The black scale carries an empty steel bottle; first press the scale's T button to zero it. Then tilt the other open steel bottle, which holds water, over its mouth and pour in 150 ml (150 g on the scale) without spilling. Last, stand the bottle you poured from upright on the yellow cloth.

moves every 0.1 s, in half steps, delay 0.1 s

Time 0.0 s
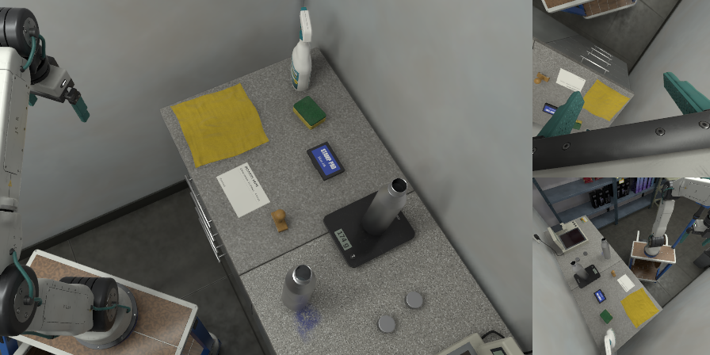C565 R396716384500600500405500531110

hold
R508506498498498500500
R520514496498496498500
R539524492495494497500
R557534487491490496500
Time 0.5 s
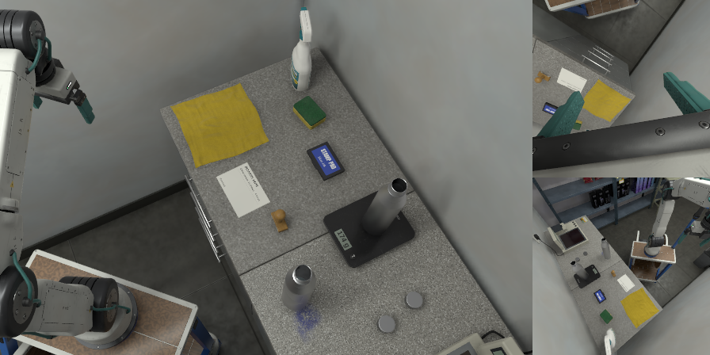C565 R400719384501600498404501528110

R571546486487486494500
R582552484486484492500
R588556483486484492500
R588556481487484494487
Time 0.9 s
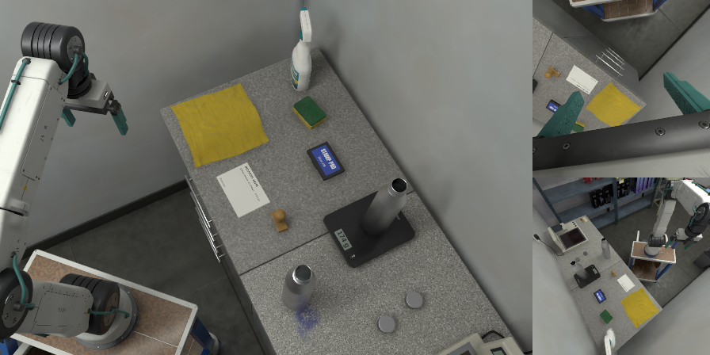C565 R418730380506599488402508517110

R590556480487482494500
R592556478486482492485
R590554478486484492500
R590554478484484493480
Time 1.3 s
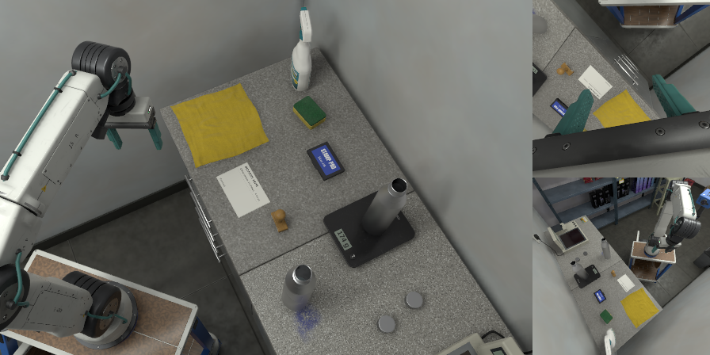C565 R435741376511597480401512504082

R592554478485482495500
R592554478487482494480
R592552478487482494500
R590552478487482494482
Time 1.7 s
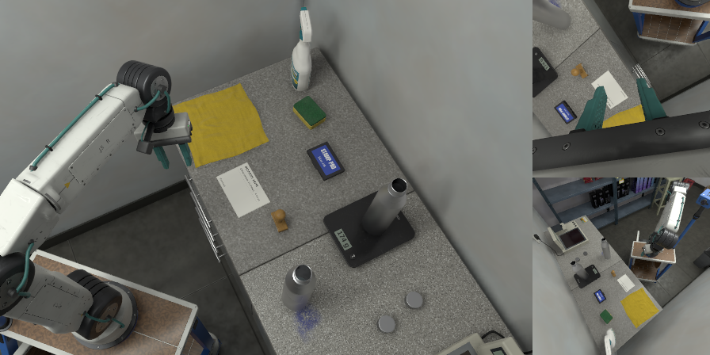C565 R458755370518594471402515488042

R591554476486482492500
R591552476486482492486
R591552476487482494500
R591550474487480496490
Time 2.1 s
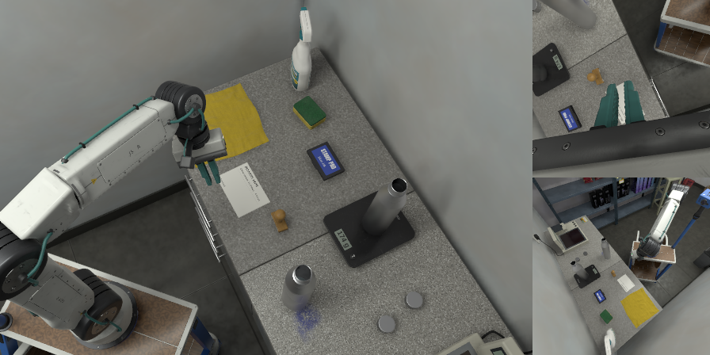C565 R475765366524590465404516475010

R591550474487480494500
R591552474487482494500
R589552475487482496500
R589552475487482496500
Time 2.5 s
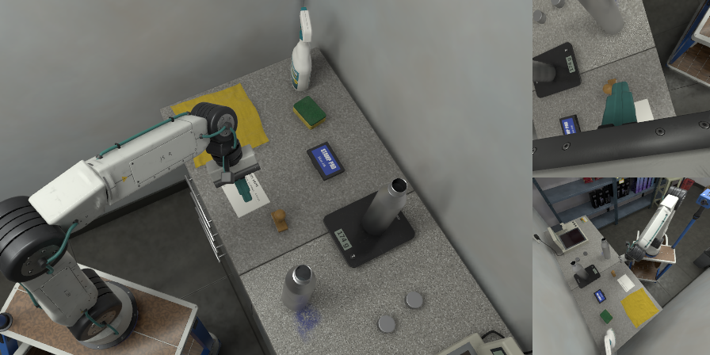C565 R497778359532585459410514459000

R591552474487480496500
R591552474487480496500
R591552474487480496500
R591552474489480496500
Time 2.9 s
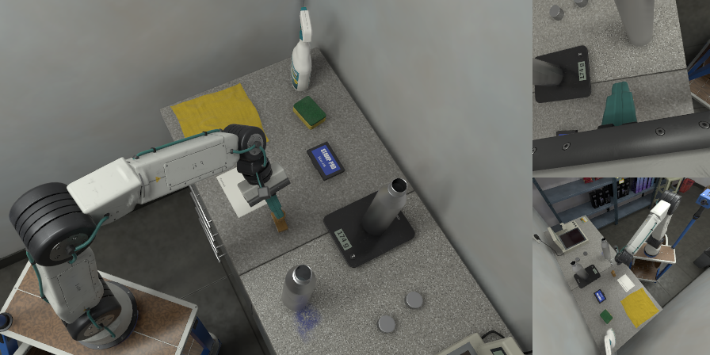C565 R515788353539581456416511447000

R591550474489480496500
R591550474487480496500
R591550474487480496500
R591550474489480496500
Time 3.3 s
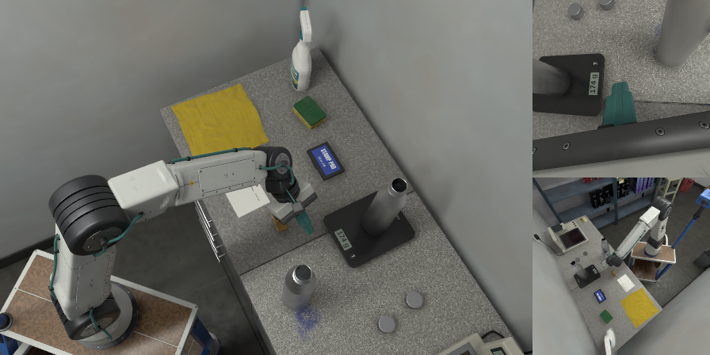C565 R537801346547576455426506433000

R589554475489480496500
R587558475489480498500
R577558477491484498500
R564556481493488497500
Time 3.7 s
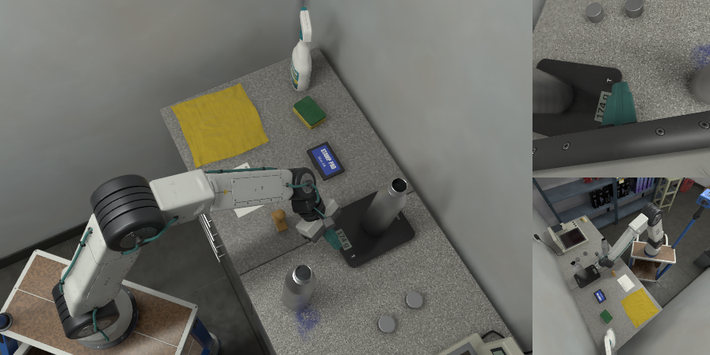C565 R555814340554572456436501423000

R547550489498492498500
R531538494500494498500
R516520499
R506508501
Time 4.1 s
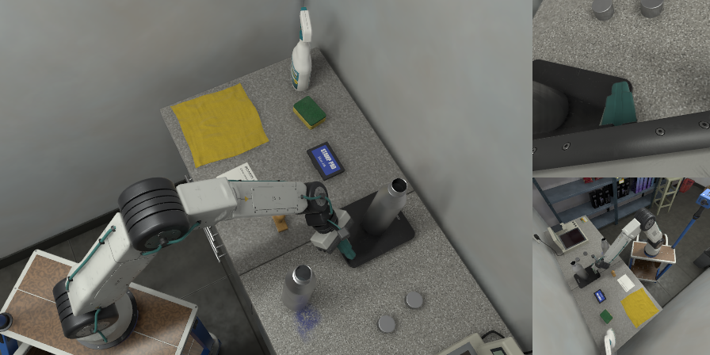C565 R563822338557571458440500420000

R500502500500500500500
hold
hold
R502500502
R506504501
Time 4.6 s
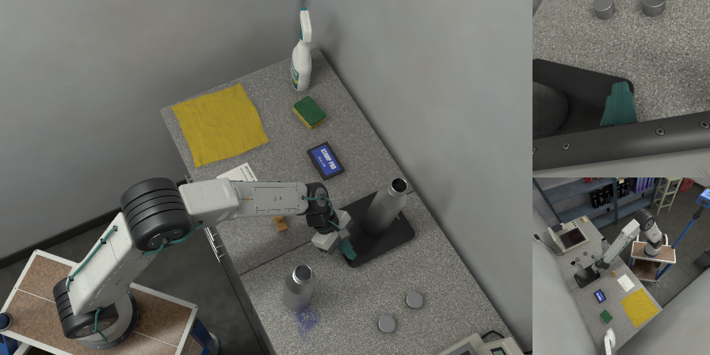C565 R563822338557571458440500420000

R506508501
R506508501
R506506501
R506508501
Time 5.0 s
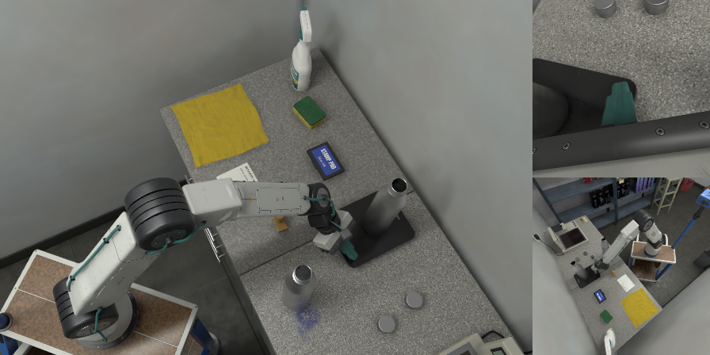C565 R564824339556571458440500420000

R505508503
R502510502
R502510502
R502510502
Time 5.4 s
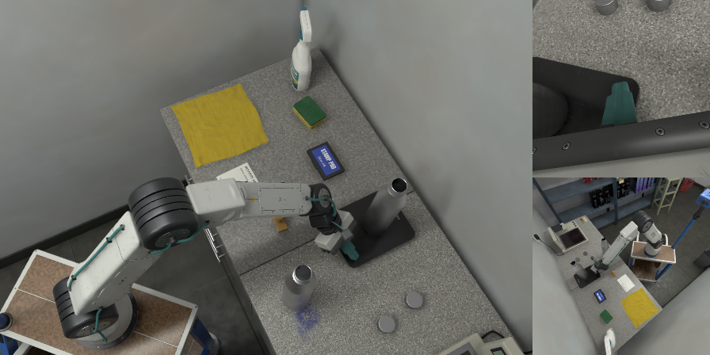C565 R566827339557571458440500420000

R502510502
R502510502
R502512502
R503514504
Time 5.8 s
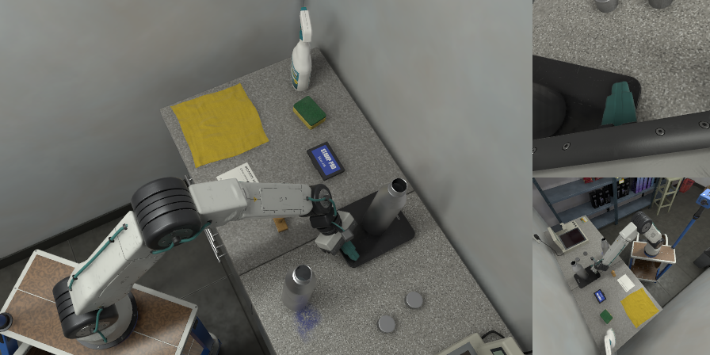C565 R566828339557570457440500420000

R500500500500500500500
hold
hold
R500504500
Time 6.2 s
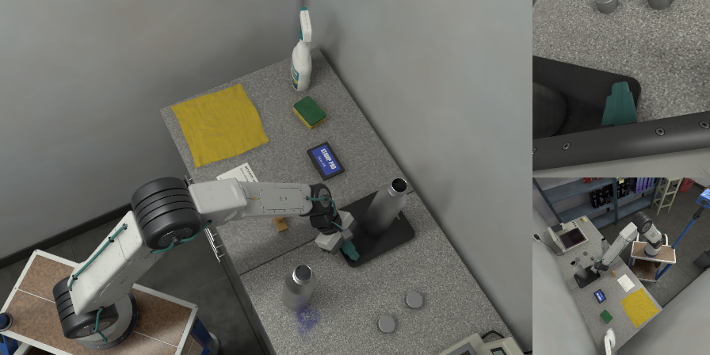C565 R566827339557570457440500420000

hold
hold
R496488501
R490472500500500500500
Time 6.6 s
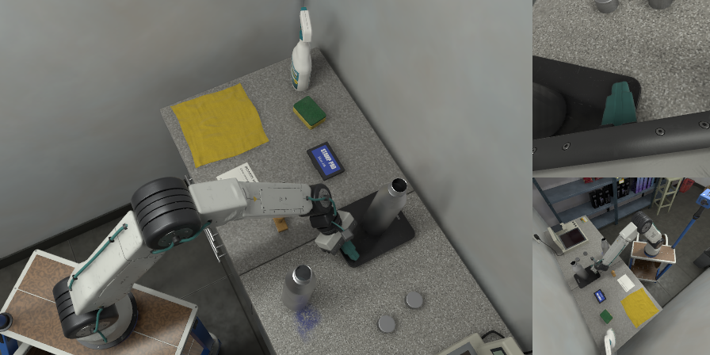C565 R566827339557570457440500420000

R474454501495502495500
R454444503490504490515
R432440507487506486500
R420442505484508483540
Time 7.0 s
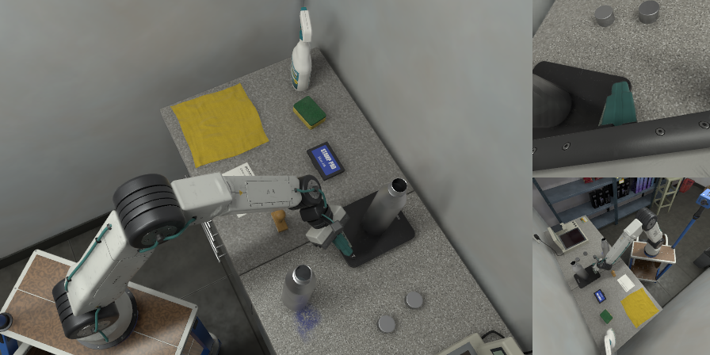C565 R558817340559565453438499421000

R411446505482508479540
R407452502482508479540
R405460494479506478540
R405468484477506476540
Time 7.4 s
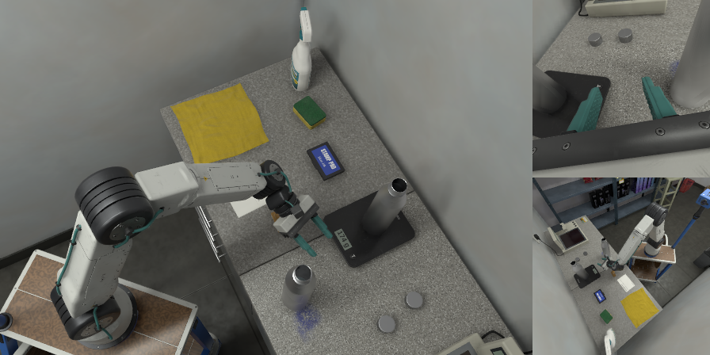C565 R538805341566548442434499425071

R412478468477508474530
R423484452477506474500
R441488440479506476500
R458492439482504479500
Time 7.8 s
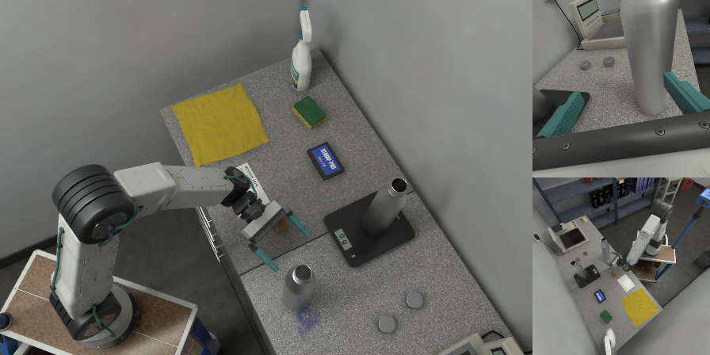C565 R519800331570521432431500428110

R474496450485504487500
R483496467490504490500
R493498483495502495500
hold
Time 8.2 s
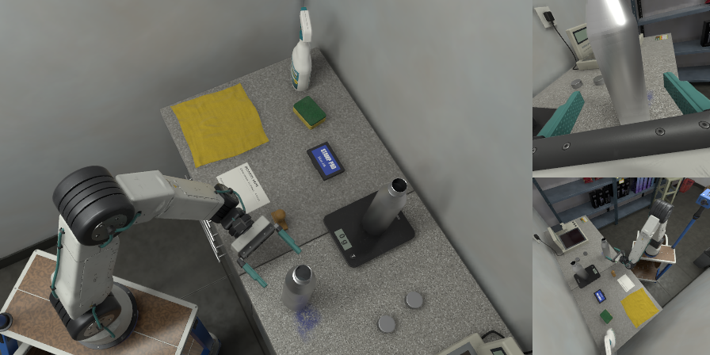C565 R515800323571510430429500429110

hold
hold
R505502493
R513502485
R522504477
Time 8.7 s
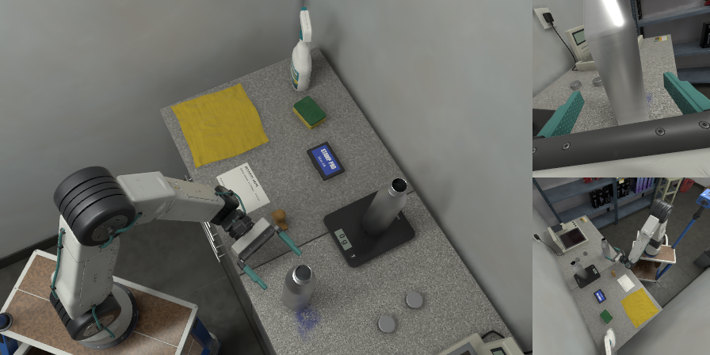C565 R516800321570510430429500429110

R529504472
R535504463
R541504459
R537506462
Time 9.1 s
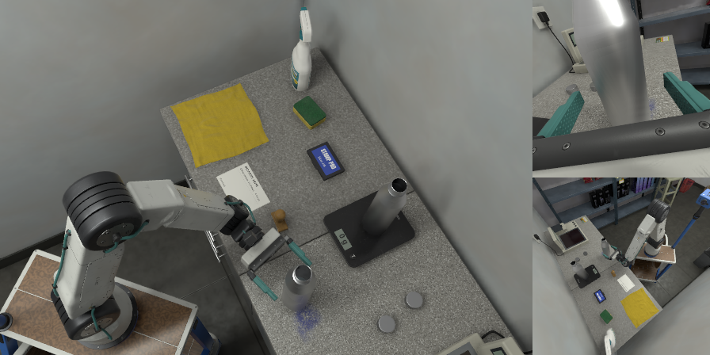C565 R524801313570510430429500429110

R530504468
R522502477
R515502485
R509502492
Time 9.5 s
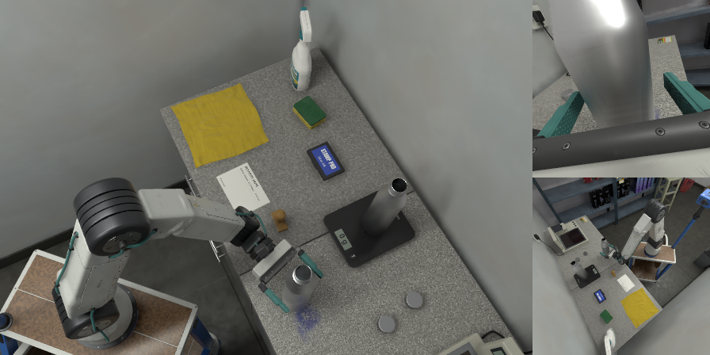C565 R529802308570510430429500429110

R504500497
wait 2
R498500500500500500460
R498500500500500500460
R500500500500500500460
hold
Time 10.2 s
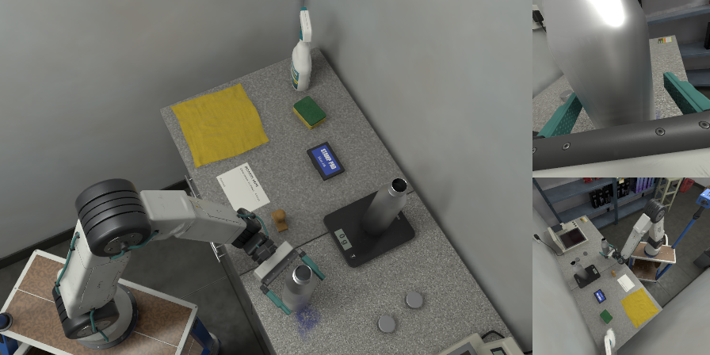C565 R529802307570510430429500429110

hold
R500498500500500500460
R500498500500500500460
R500498500500500500490
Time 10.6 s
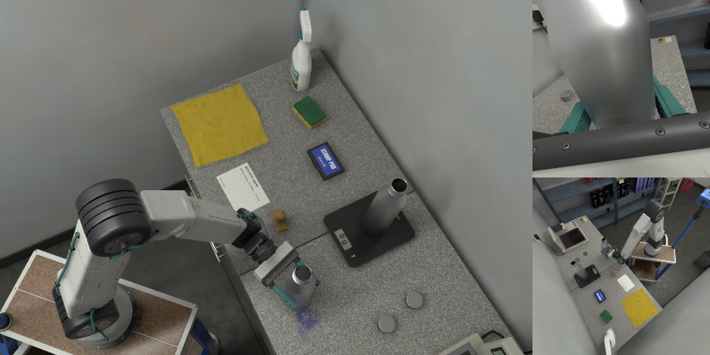C565 R530802307570510430429500429070

R500496500500500500490
R500484500500500500490
R500468500
R500450500
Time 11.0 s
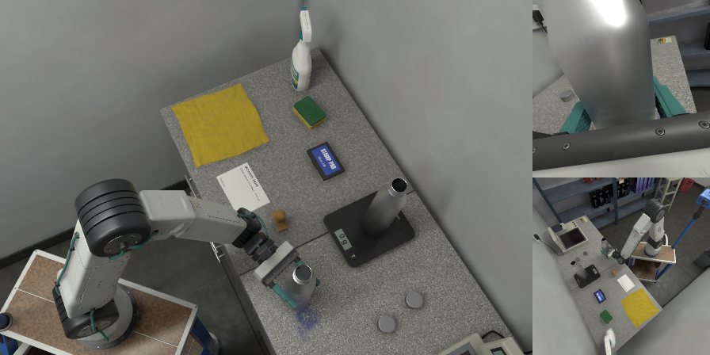C565 R530800307570510430429500429069

R500436500
R500442500500500498500
R500458500
R500480500
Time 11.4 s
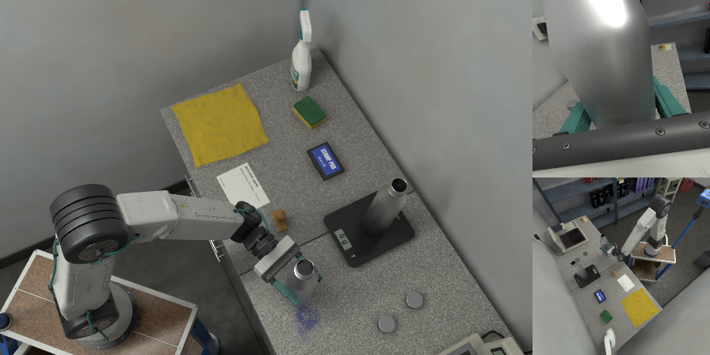C565 R530788308570510430429500429069

hold
R500498500
hold
R500496502
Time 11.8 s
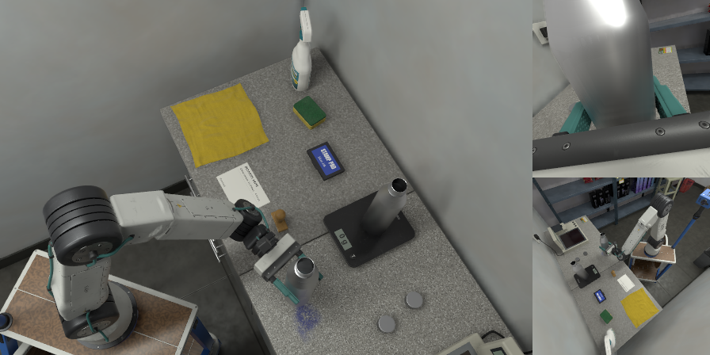C565 R530787308570509430429500429069

R504496511502496498500
R513494524505492495500
R522488541511488492500
R529484555514486489500
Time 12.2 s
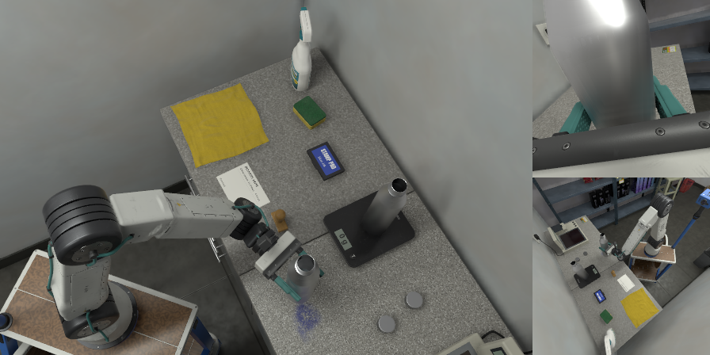C565 R532786311573509433432504427069

R536482568516482487500
R542482577519478484500
R542480579522478486500
R540478582522476486500
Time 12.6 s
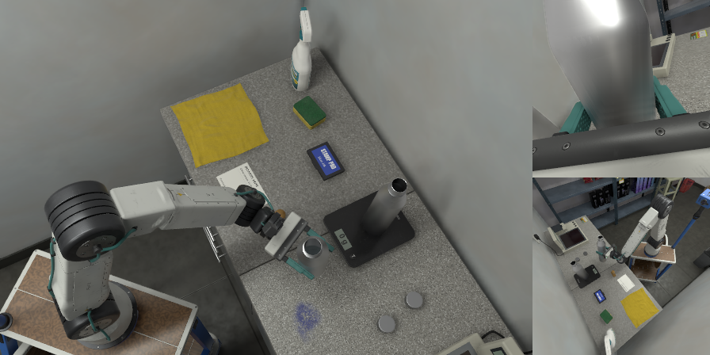C565 R540782327583509445445522420069

R541478584522476488500
R541480584522478490500
R541478584522478490500
R540478582522476490500
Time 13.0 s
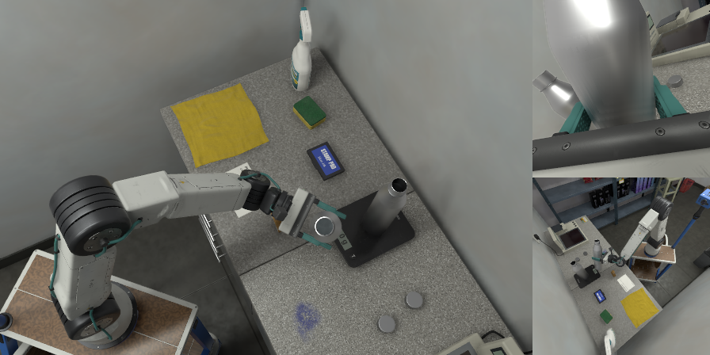C565 R548779343591509460459538417069

R539478584524476489500
R537478585525478491500
R537476585525478493500
R537476585525478493500
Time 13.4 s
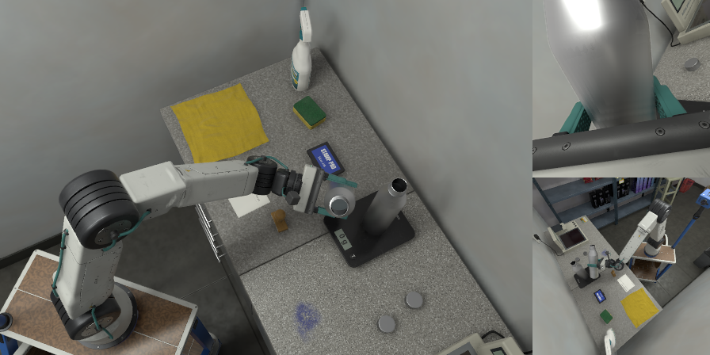C565 R558774364598508479479557421069

R537476585526478495500
R538478582526476497500
R540478578526476497500
R541480576526478497500
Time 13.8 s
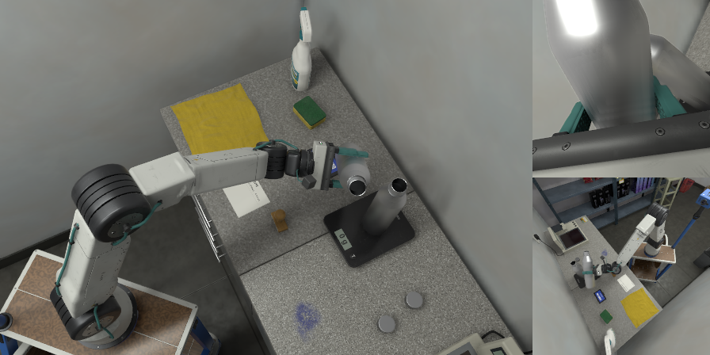C565 R565770381600507495492570429069

R546482570528480499500
R549482562529480501500
R548484550525480501500
R546490536523484502500
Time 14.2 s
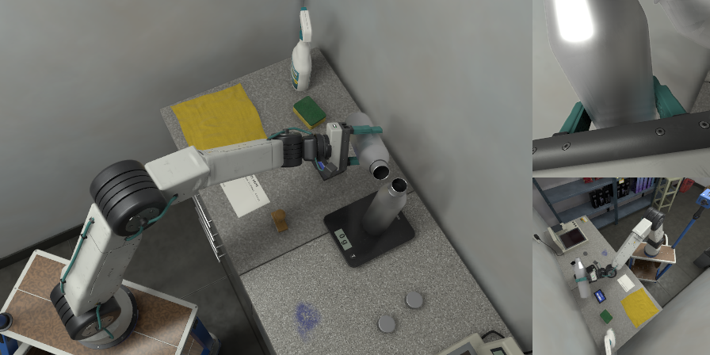C565 R575767396599506512502583445069

R537494521517488503500
R527494511513492502500
R515496503
hold
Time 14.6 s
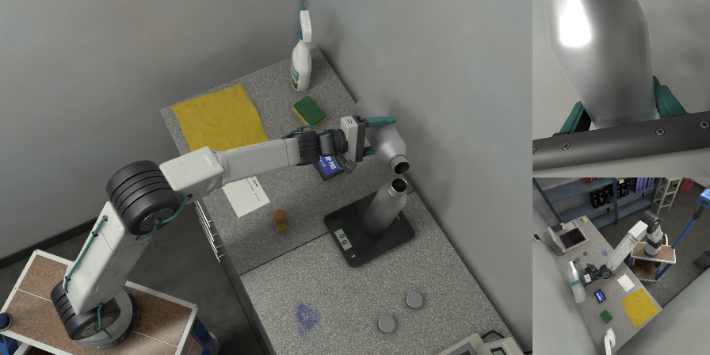C565 R583765402597505523506589456069

hold
hold
hold
hold
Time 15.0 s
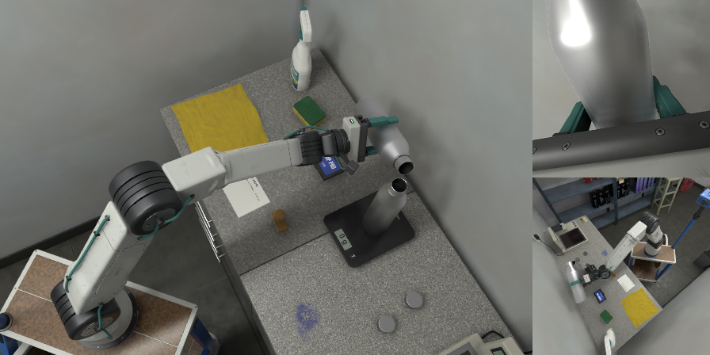C565 R584765402597505523506590456069

R498496500504500499500
R498494500
hold
hold
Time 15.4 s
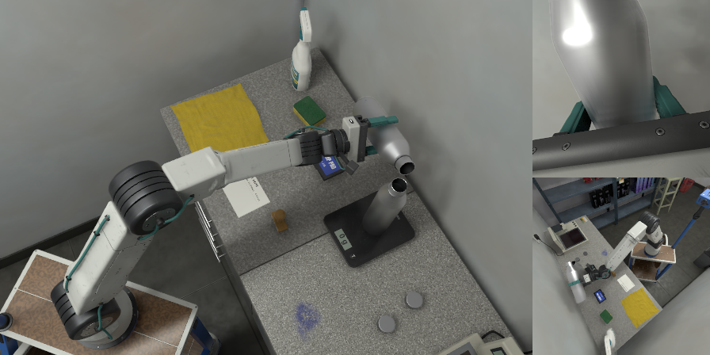C565 R584765403597504523506590457069

hold
R500496500504500501500
R500494500506502501500
R500490500508504500500
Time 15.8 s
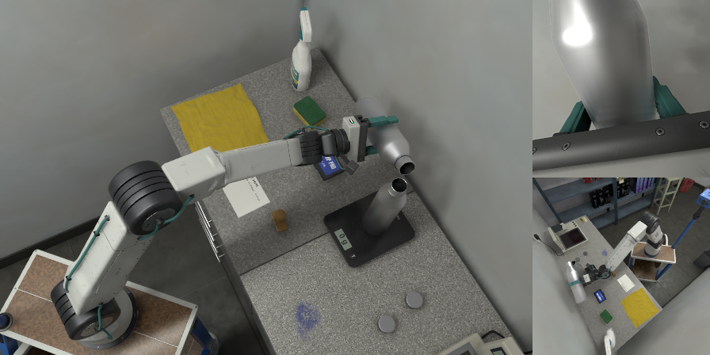C565 R584765403597504523506591458069

R498490502510504500500
R498492500512504500500
R500494500513506502500
R500494498513506502500
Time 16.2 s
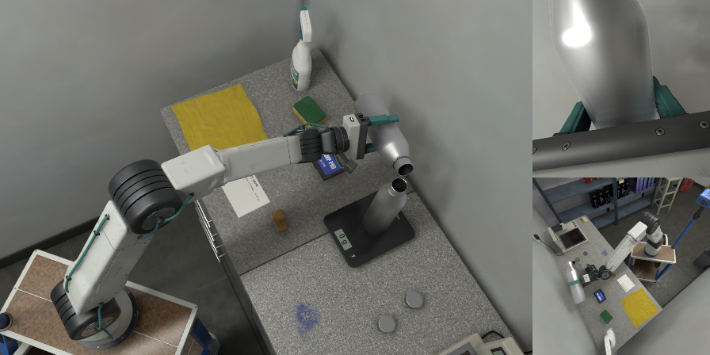C565 R584764403598502520505593464069

R500494498512504500500
R500496498510502498500
R500498500506502499500
hold
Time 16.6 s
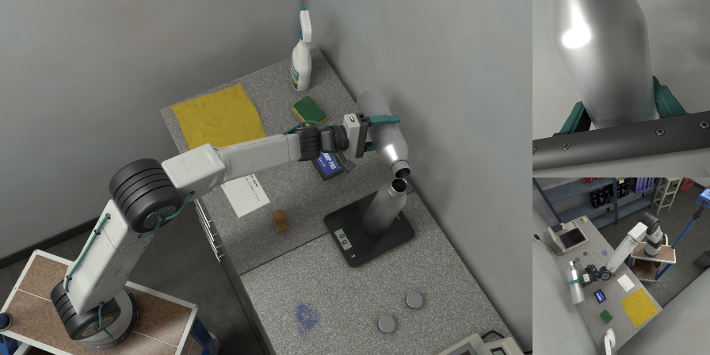C565 R584763403599501517504596471069

hold
R500496498
hold
hold
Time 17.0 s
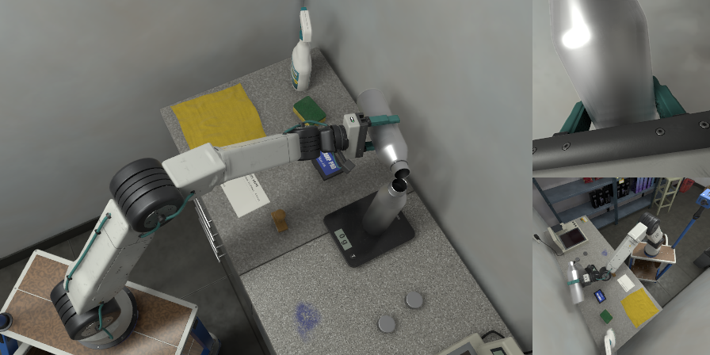C565 R584763402599501517504596471069

R500498500504500501500
hold
R500496500506500501500
R500496498511500502500
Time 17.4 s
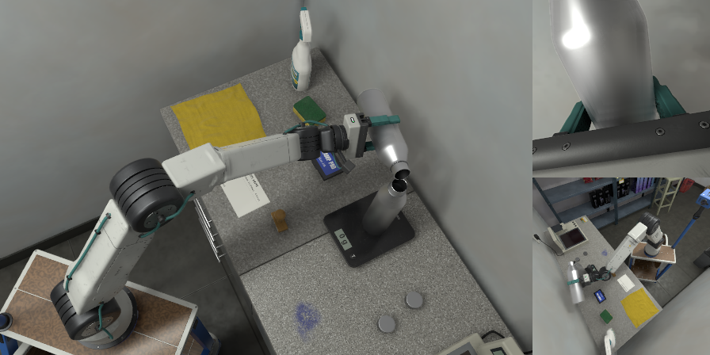C565 R584763402599501517504596473069

R500494498513500502500
R500492498511500502500
R500492498511500502500
R500490498511500502500
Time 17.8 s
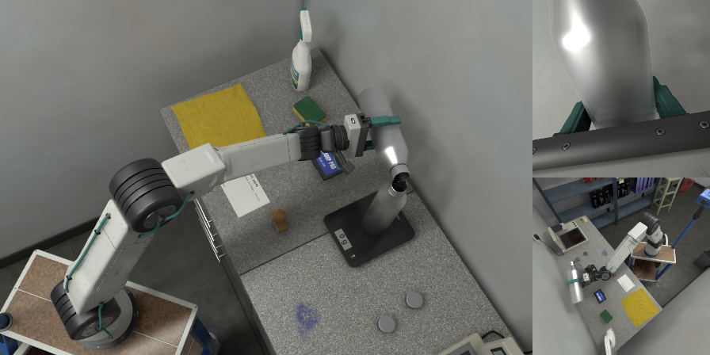C565 R584762402599501517502598480069

R500488500511500502500
R498486500510500500500
R498488500510500500500
R500488500508500500500
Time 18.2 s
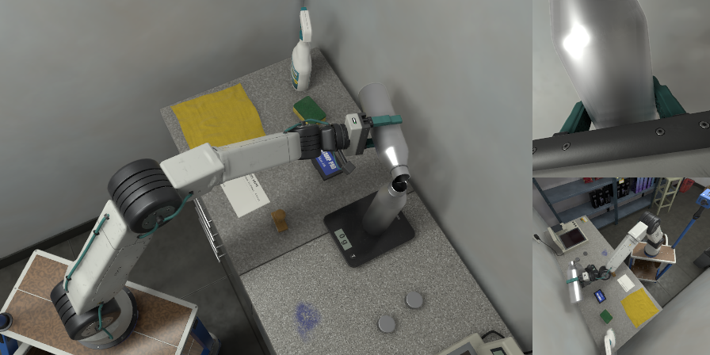C565 R584760402599501517502599487069

R500488500506500501500
R500490498506500501500
R500492498506500501500
R500492498504500501500
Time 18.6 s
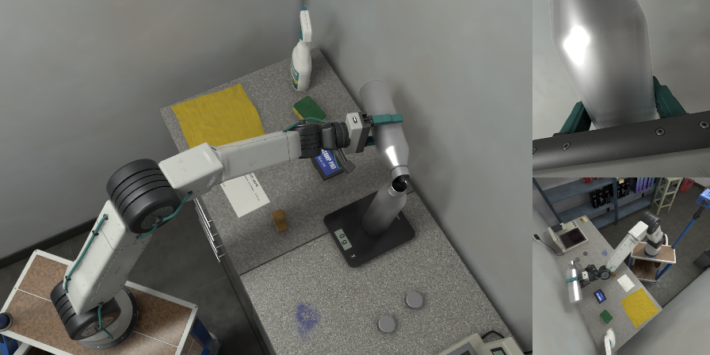C565 R584759402599500517501600491069

R498494500504500501500
R498494500
R500494500
R500494498502500500500
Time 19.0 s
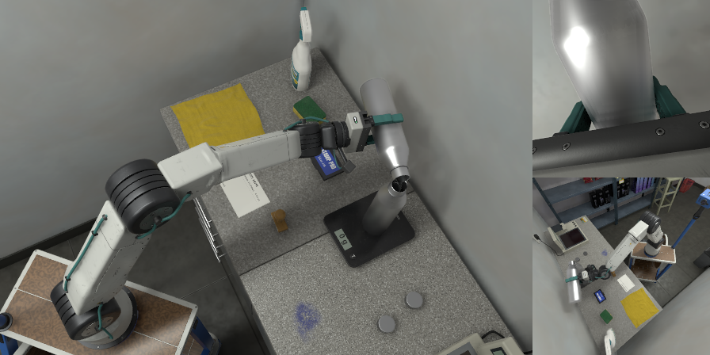C565 R584758402599501517500600494069

R500496500504500501500
R498494500
hold
R500496500502500500500
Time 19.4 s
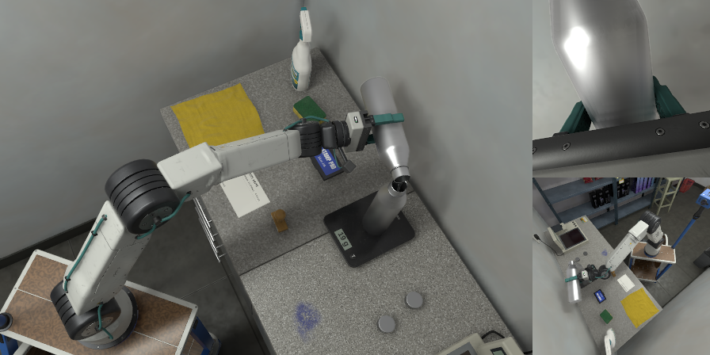C565 R584757402599501517500600496069

R500496502504500499500
hold
R498494500502500502500
hold
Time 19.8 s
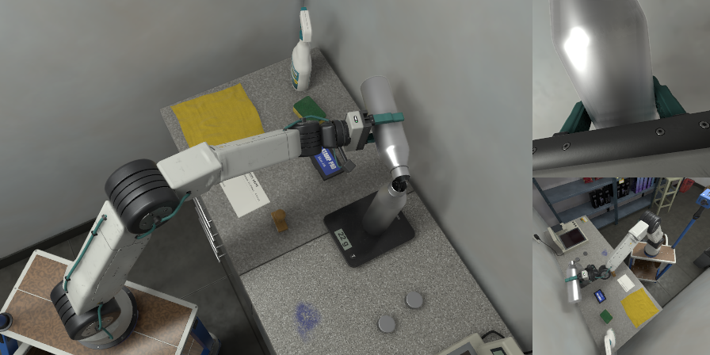C565 R584757402599500517500600497069

R500494500502500500500
hold
R500496498502500500500
hold
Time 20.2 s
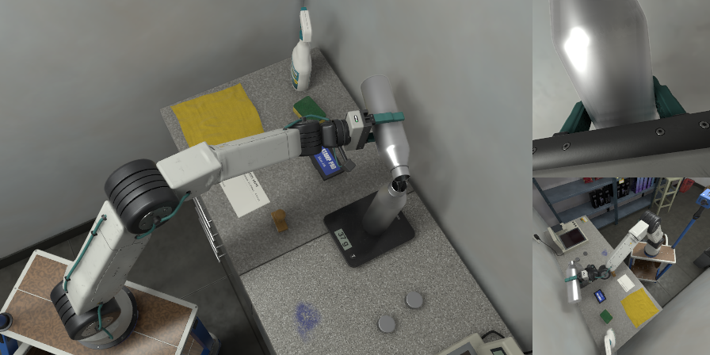C565 R584756403599500517500600498069

R500496500502500502500
R500496500
hold
hold
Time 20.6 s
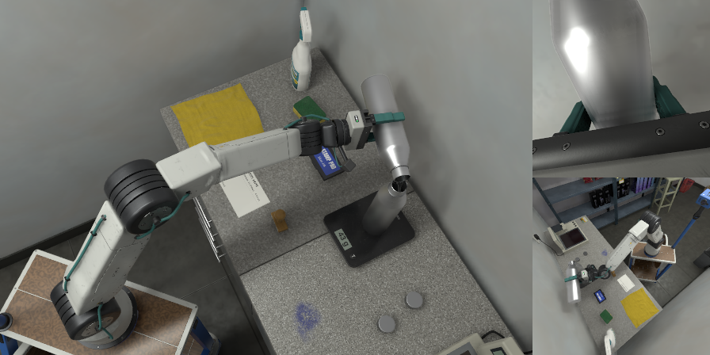C565 R584756402599501517499600499069

hold
hold
hold
hold
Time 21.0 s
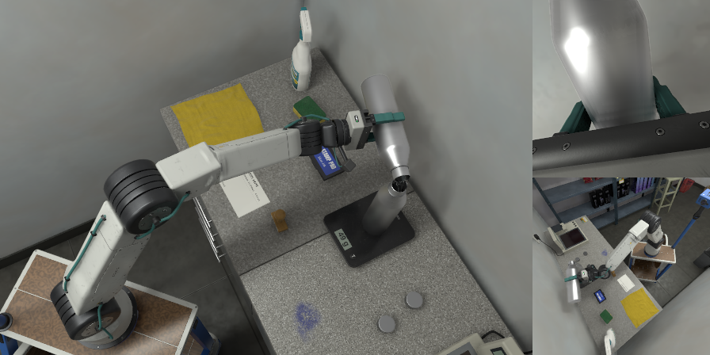C565 R584756402599501517499600499069

R498496500502500500500
hold
R500496498
R500496498502500500500
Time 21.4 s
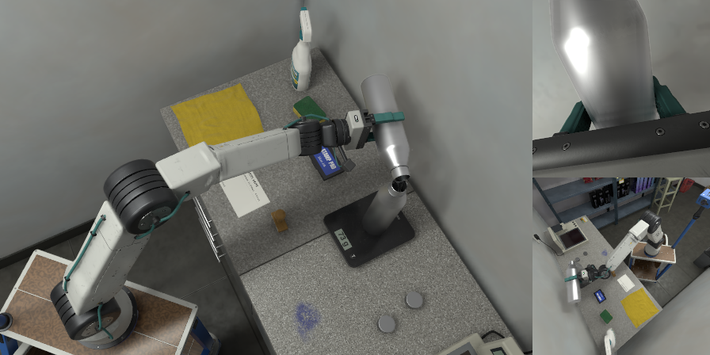C565 R584756402599501517499600500069

hold
hold
R500496500502500502500
hold
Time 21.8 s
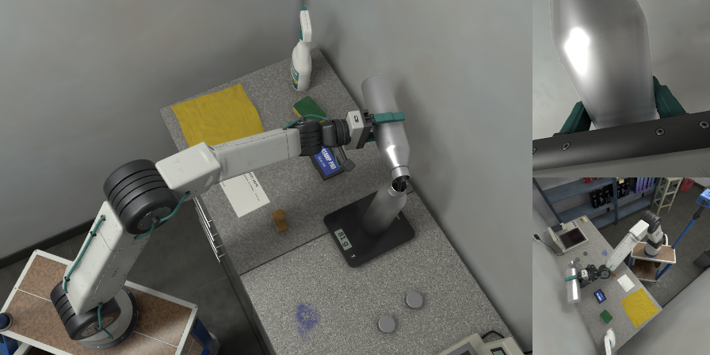C565 R584755402599500517500600500069

hold
hold
hold
hold
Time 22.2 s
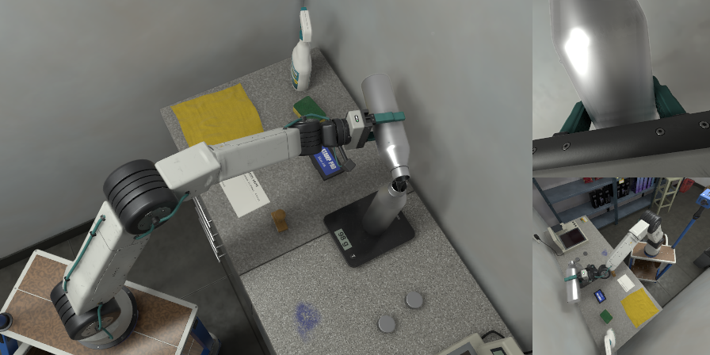C565 R584755402599501517499600501069

hold
hold
hold
hold
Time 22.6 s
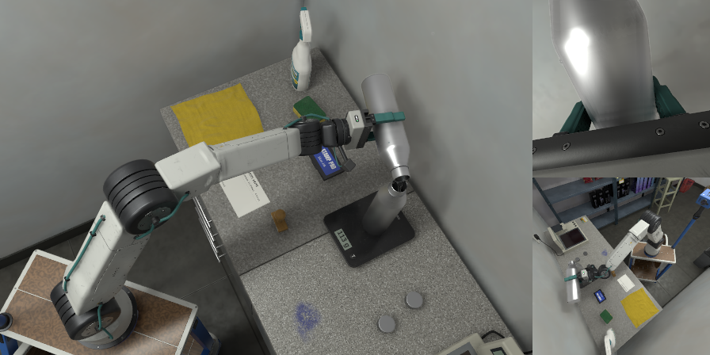C565 R584755402599501517499600501069

hold
hold
hold
hold
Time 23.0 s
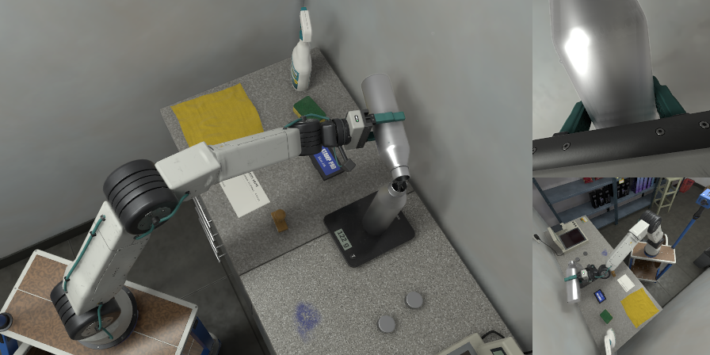C565 R584755402599501517499600501069

hold
hold
hold
hold
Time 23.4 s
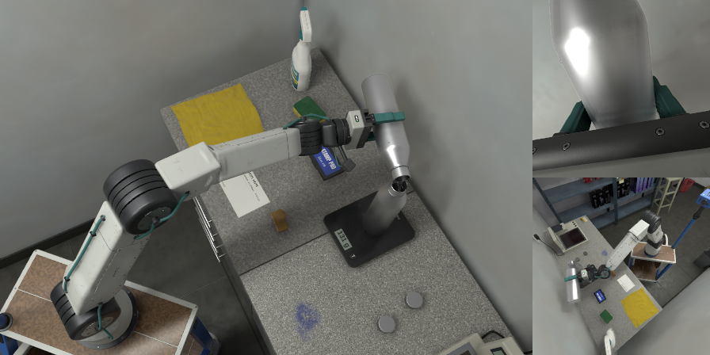C565 R584755402599501517499600501069

hold
R500500498498500498500
R499504496496500499500
R501508496494500499500
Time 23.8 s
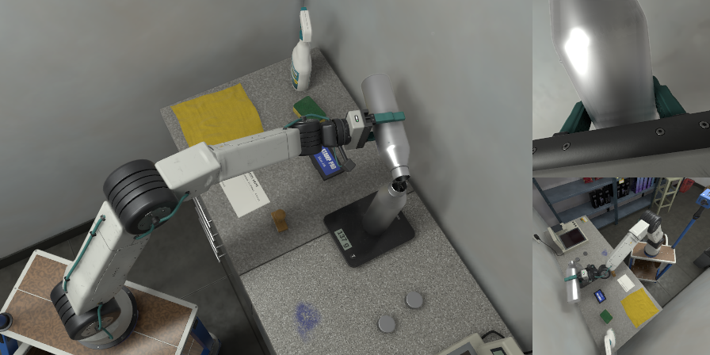C565 R584755402599500517500600500069

R502508498492500500500
R500510498492500500500
R497512496489500498500
R500514498487500498500
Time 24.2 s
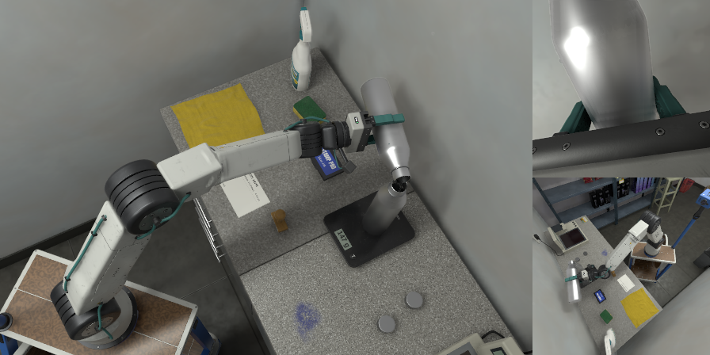C565 R584758401599501517500600494069

R500512498487500498500
R500510498489500498500
R500508500489500498500
R500506500491500498500
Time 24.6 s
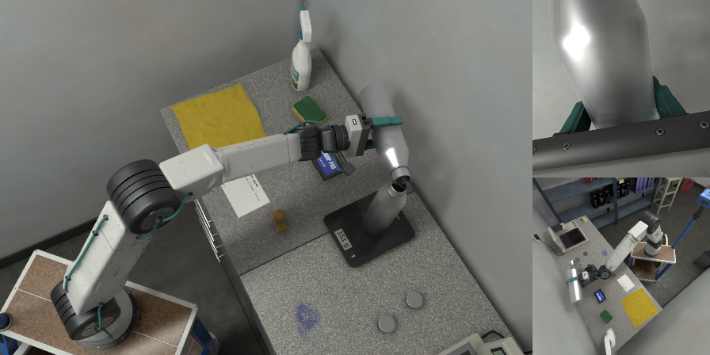C565 R584761401599501517502599485069

R498502498496500499500
hold
R500498500500500500500
hold
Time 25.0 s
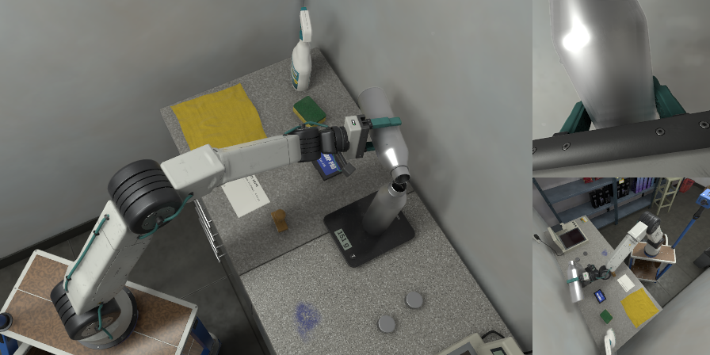C565 R584762401599501517503598480069

hold
hold
R497498505496500499500
R492498512489500498500
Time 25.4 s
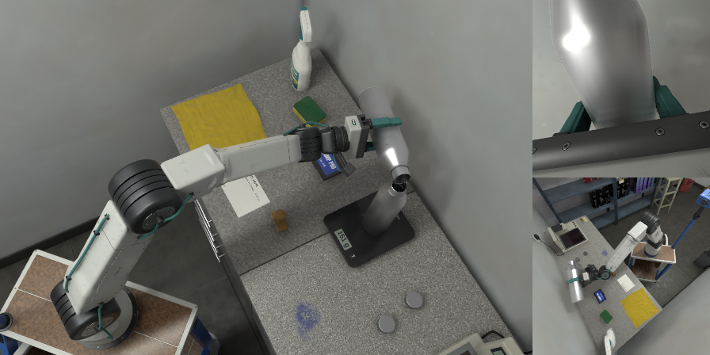C565 R584762401599501517503598479069

R478500525483498497500
R463502532477496496500
R443506540473492495500
R424512547470488494500
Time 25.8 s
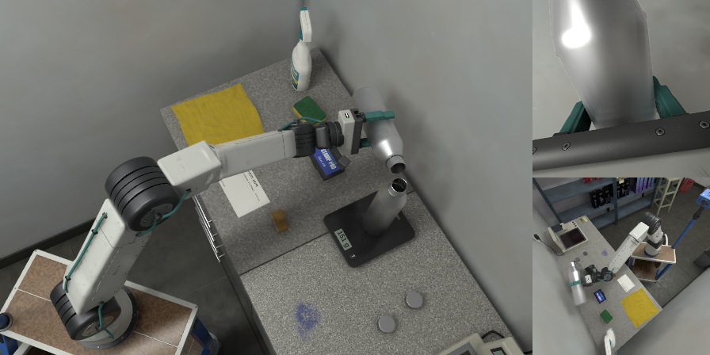C565 R578763407598501519506593463069

R414516549470488494500
R410518548472486493500
R405518547472486491500
R405518547472486491500
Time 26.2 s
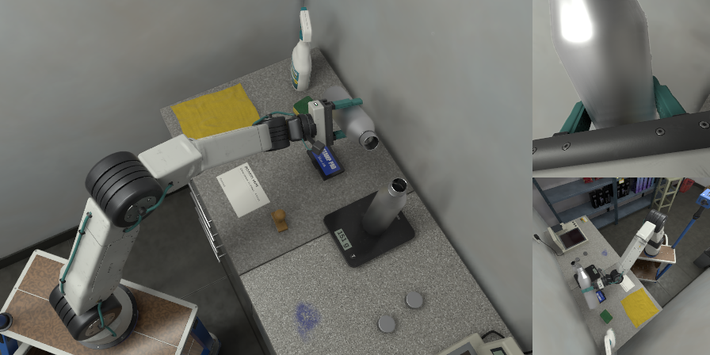C565 R561766416596501527514583446069

R405520547472486491500
R407518545471484489500
R407520545473484489500
R404520543473484489500
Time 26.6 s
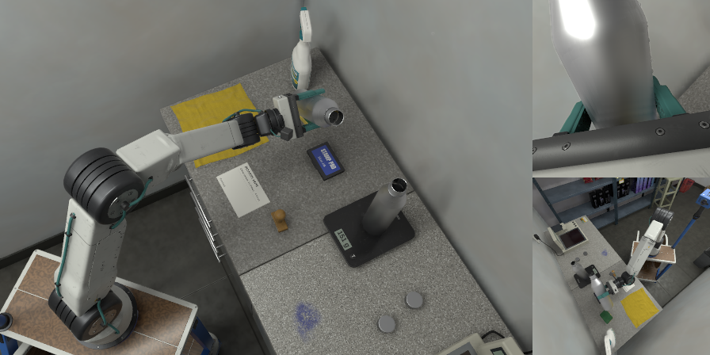C565 R538771428592501539529564429069

R404524543473484489500
R406524541475484487500
R406524541477484486500
R404524539477484484500
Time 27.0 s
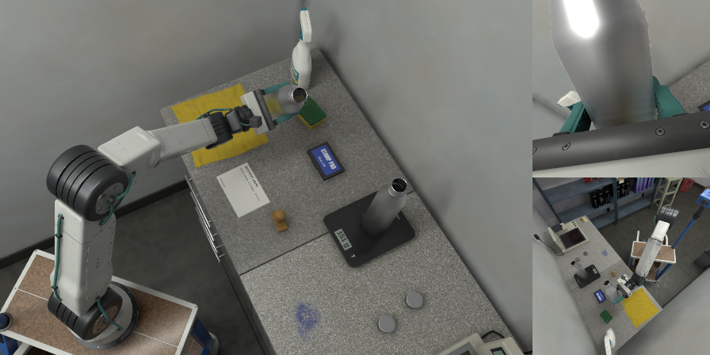C565 R519776436588502548541548423069

R404526539475484485500
R404526539477482484500
R404526539478482482500
R405528537478484482500
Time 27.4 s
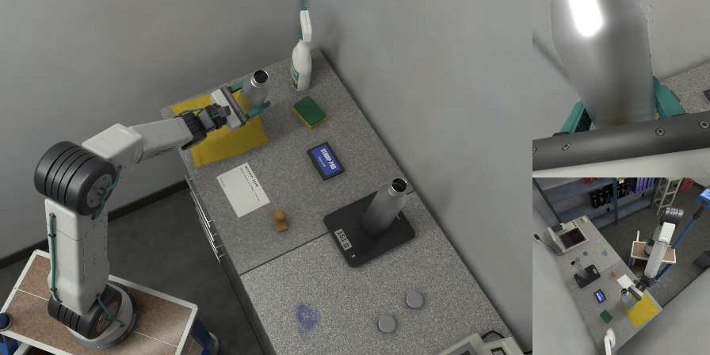C565 R497782445581501558556527422069

R413536533479484484500
R424544529481486485500
R445544523488490488500
R466542513495494493500
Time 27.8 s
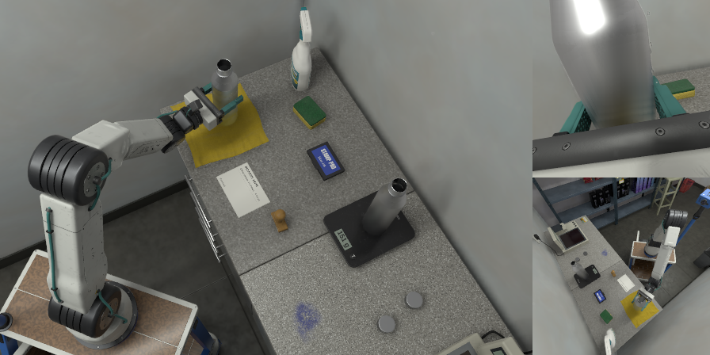C565 R478790452574501567567506426069

R483536505497496496500
R493530503
R498520500498498500500
R500514500
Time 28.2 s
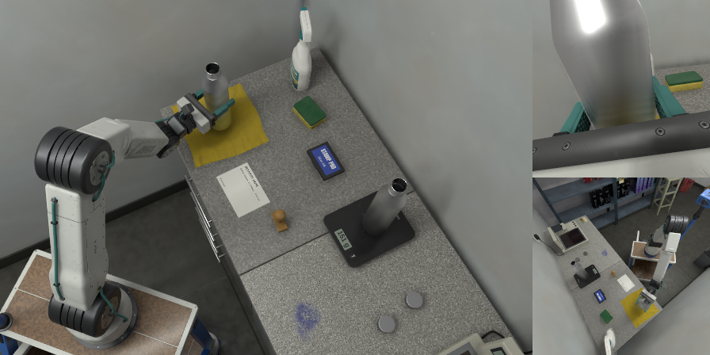C565 R473798454572501569569501428069

R500506500
hold
hold
R500498500500502500540
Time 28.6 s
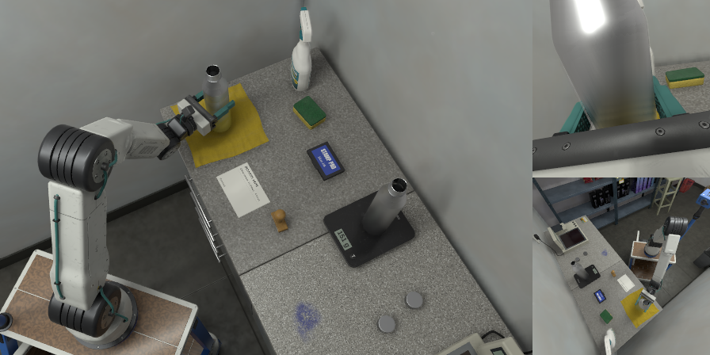C565 R473801454572501570570501428069

R500498500500502500540
R500498500500500500540
R500498498500500500540
R500502498500500500511
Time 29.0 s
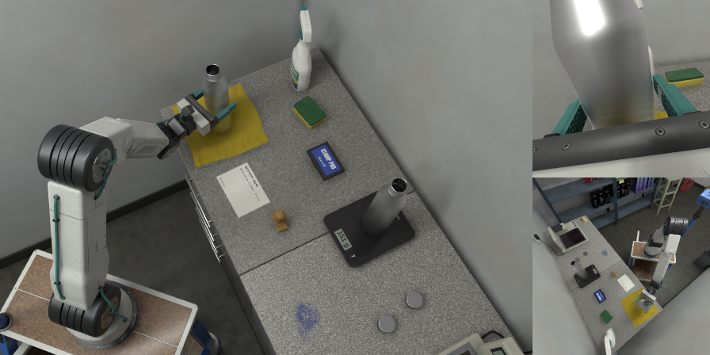C565 R473800454572501569569501428109

hold
R500500498
R492498491
R480498483
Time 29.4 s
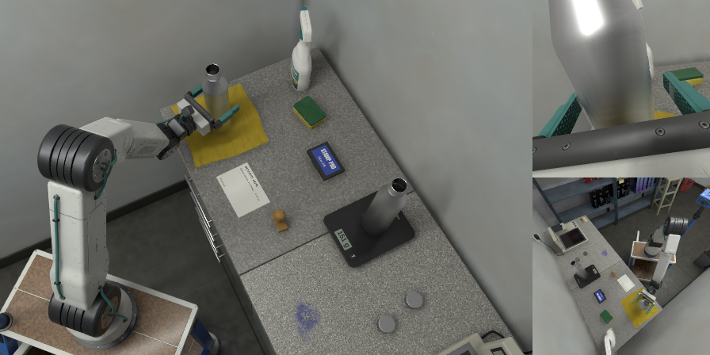C565 R473801454572501569569501428109

R468494472
R460488461
R452476452
R449466449
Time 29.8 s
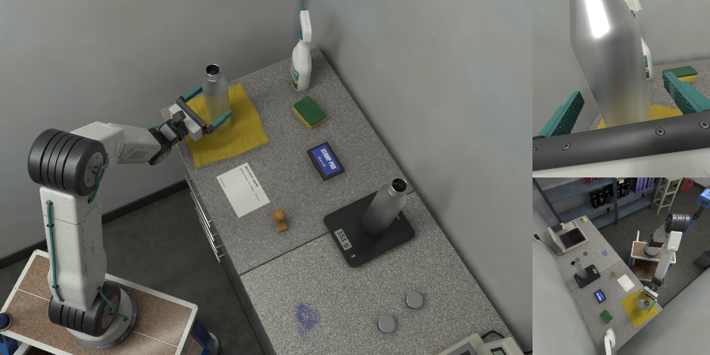C565 R465799446572501569569501428110

R454460454
R462462463
R473470475
R485478485
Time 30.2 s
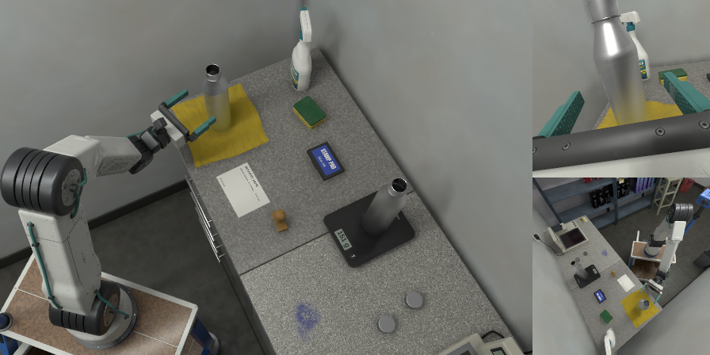C565 R456790437572501569569501428110

R493488493
hold
hold
hold
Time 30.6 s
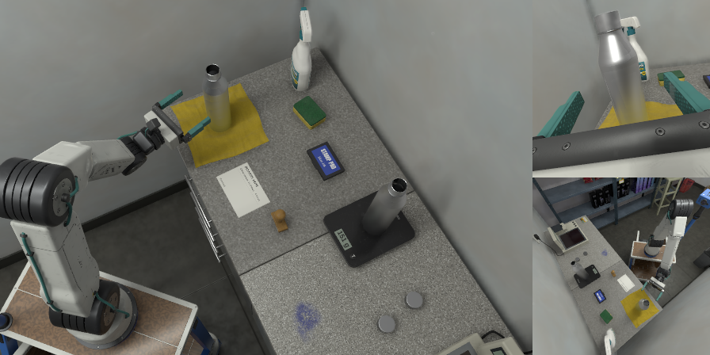C565 R454788436572501569569501428110

hold
hold
hold
hold
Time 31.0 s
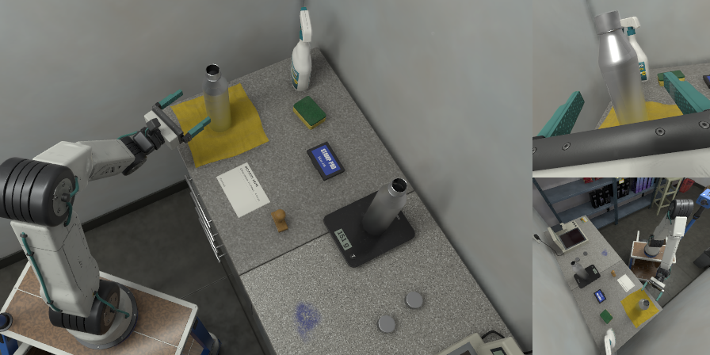C565 R454788436572501569569501428110

hold
hold
hold
hold
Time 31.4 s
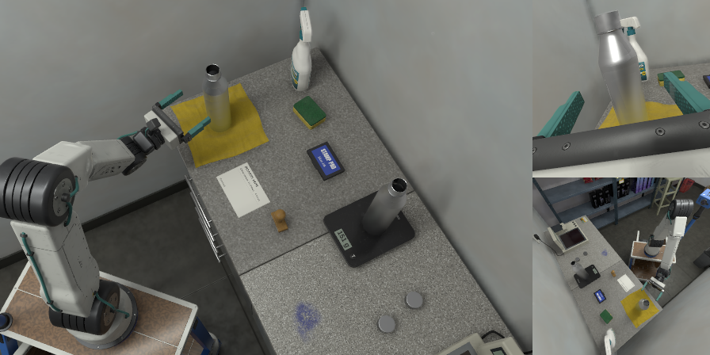C565 R454788436572501569569501428110

hold
hold
hold
hold
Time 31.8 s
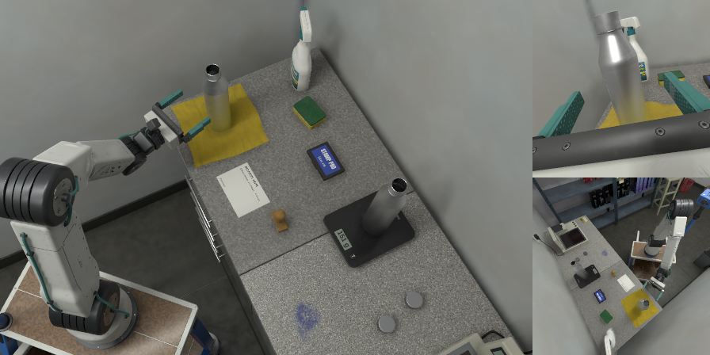C565 R454788436572501569569501428110

done
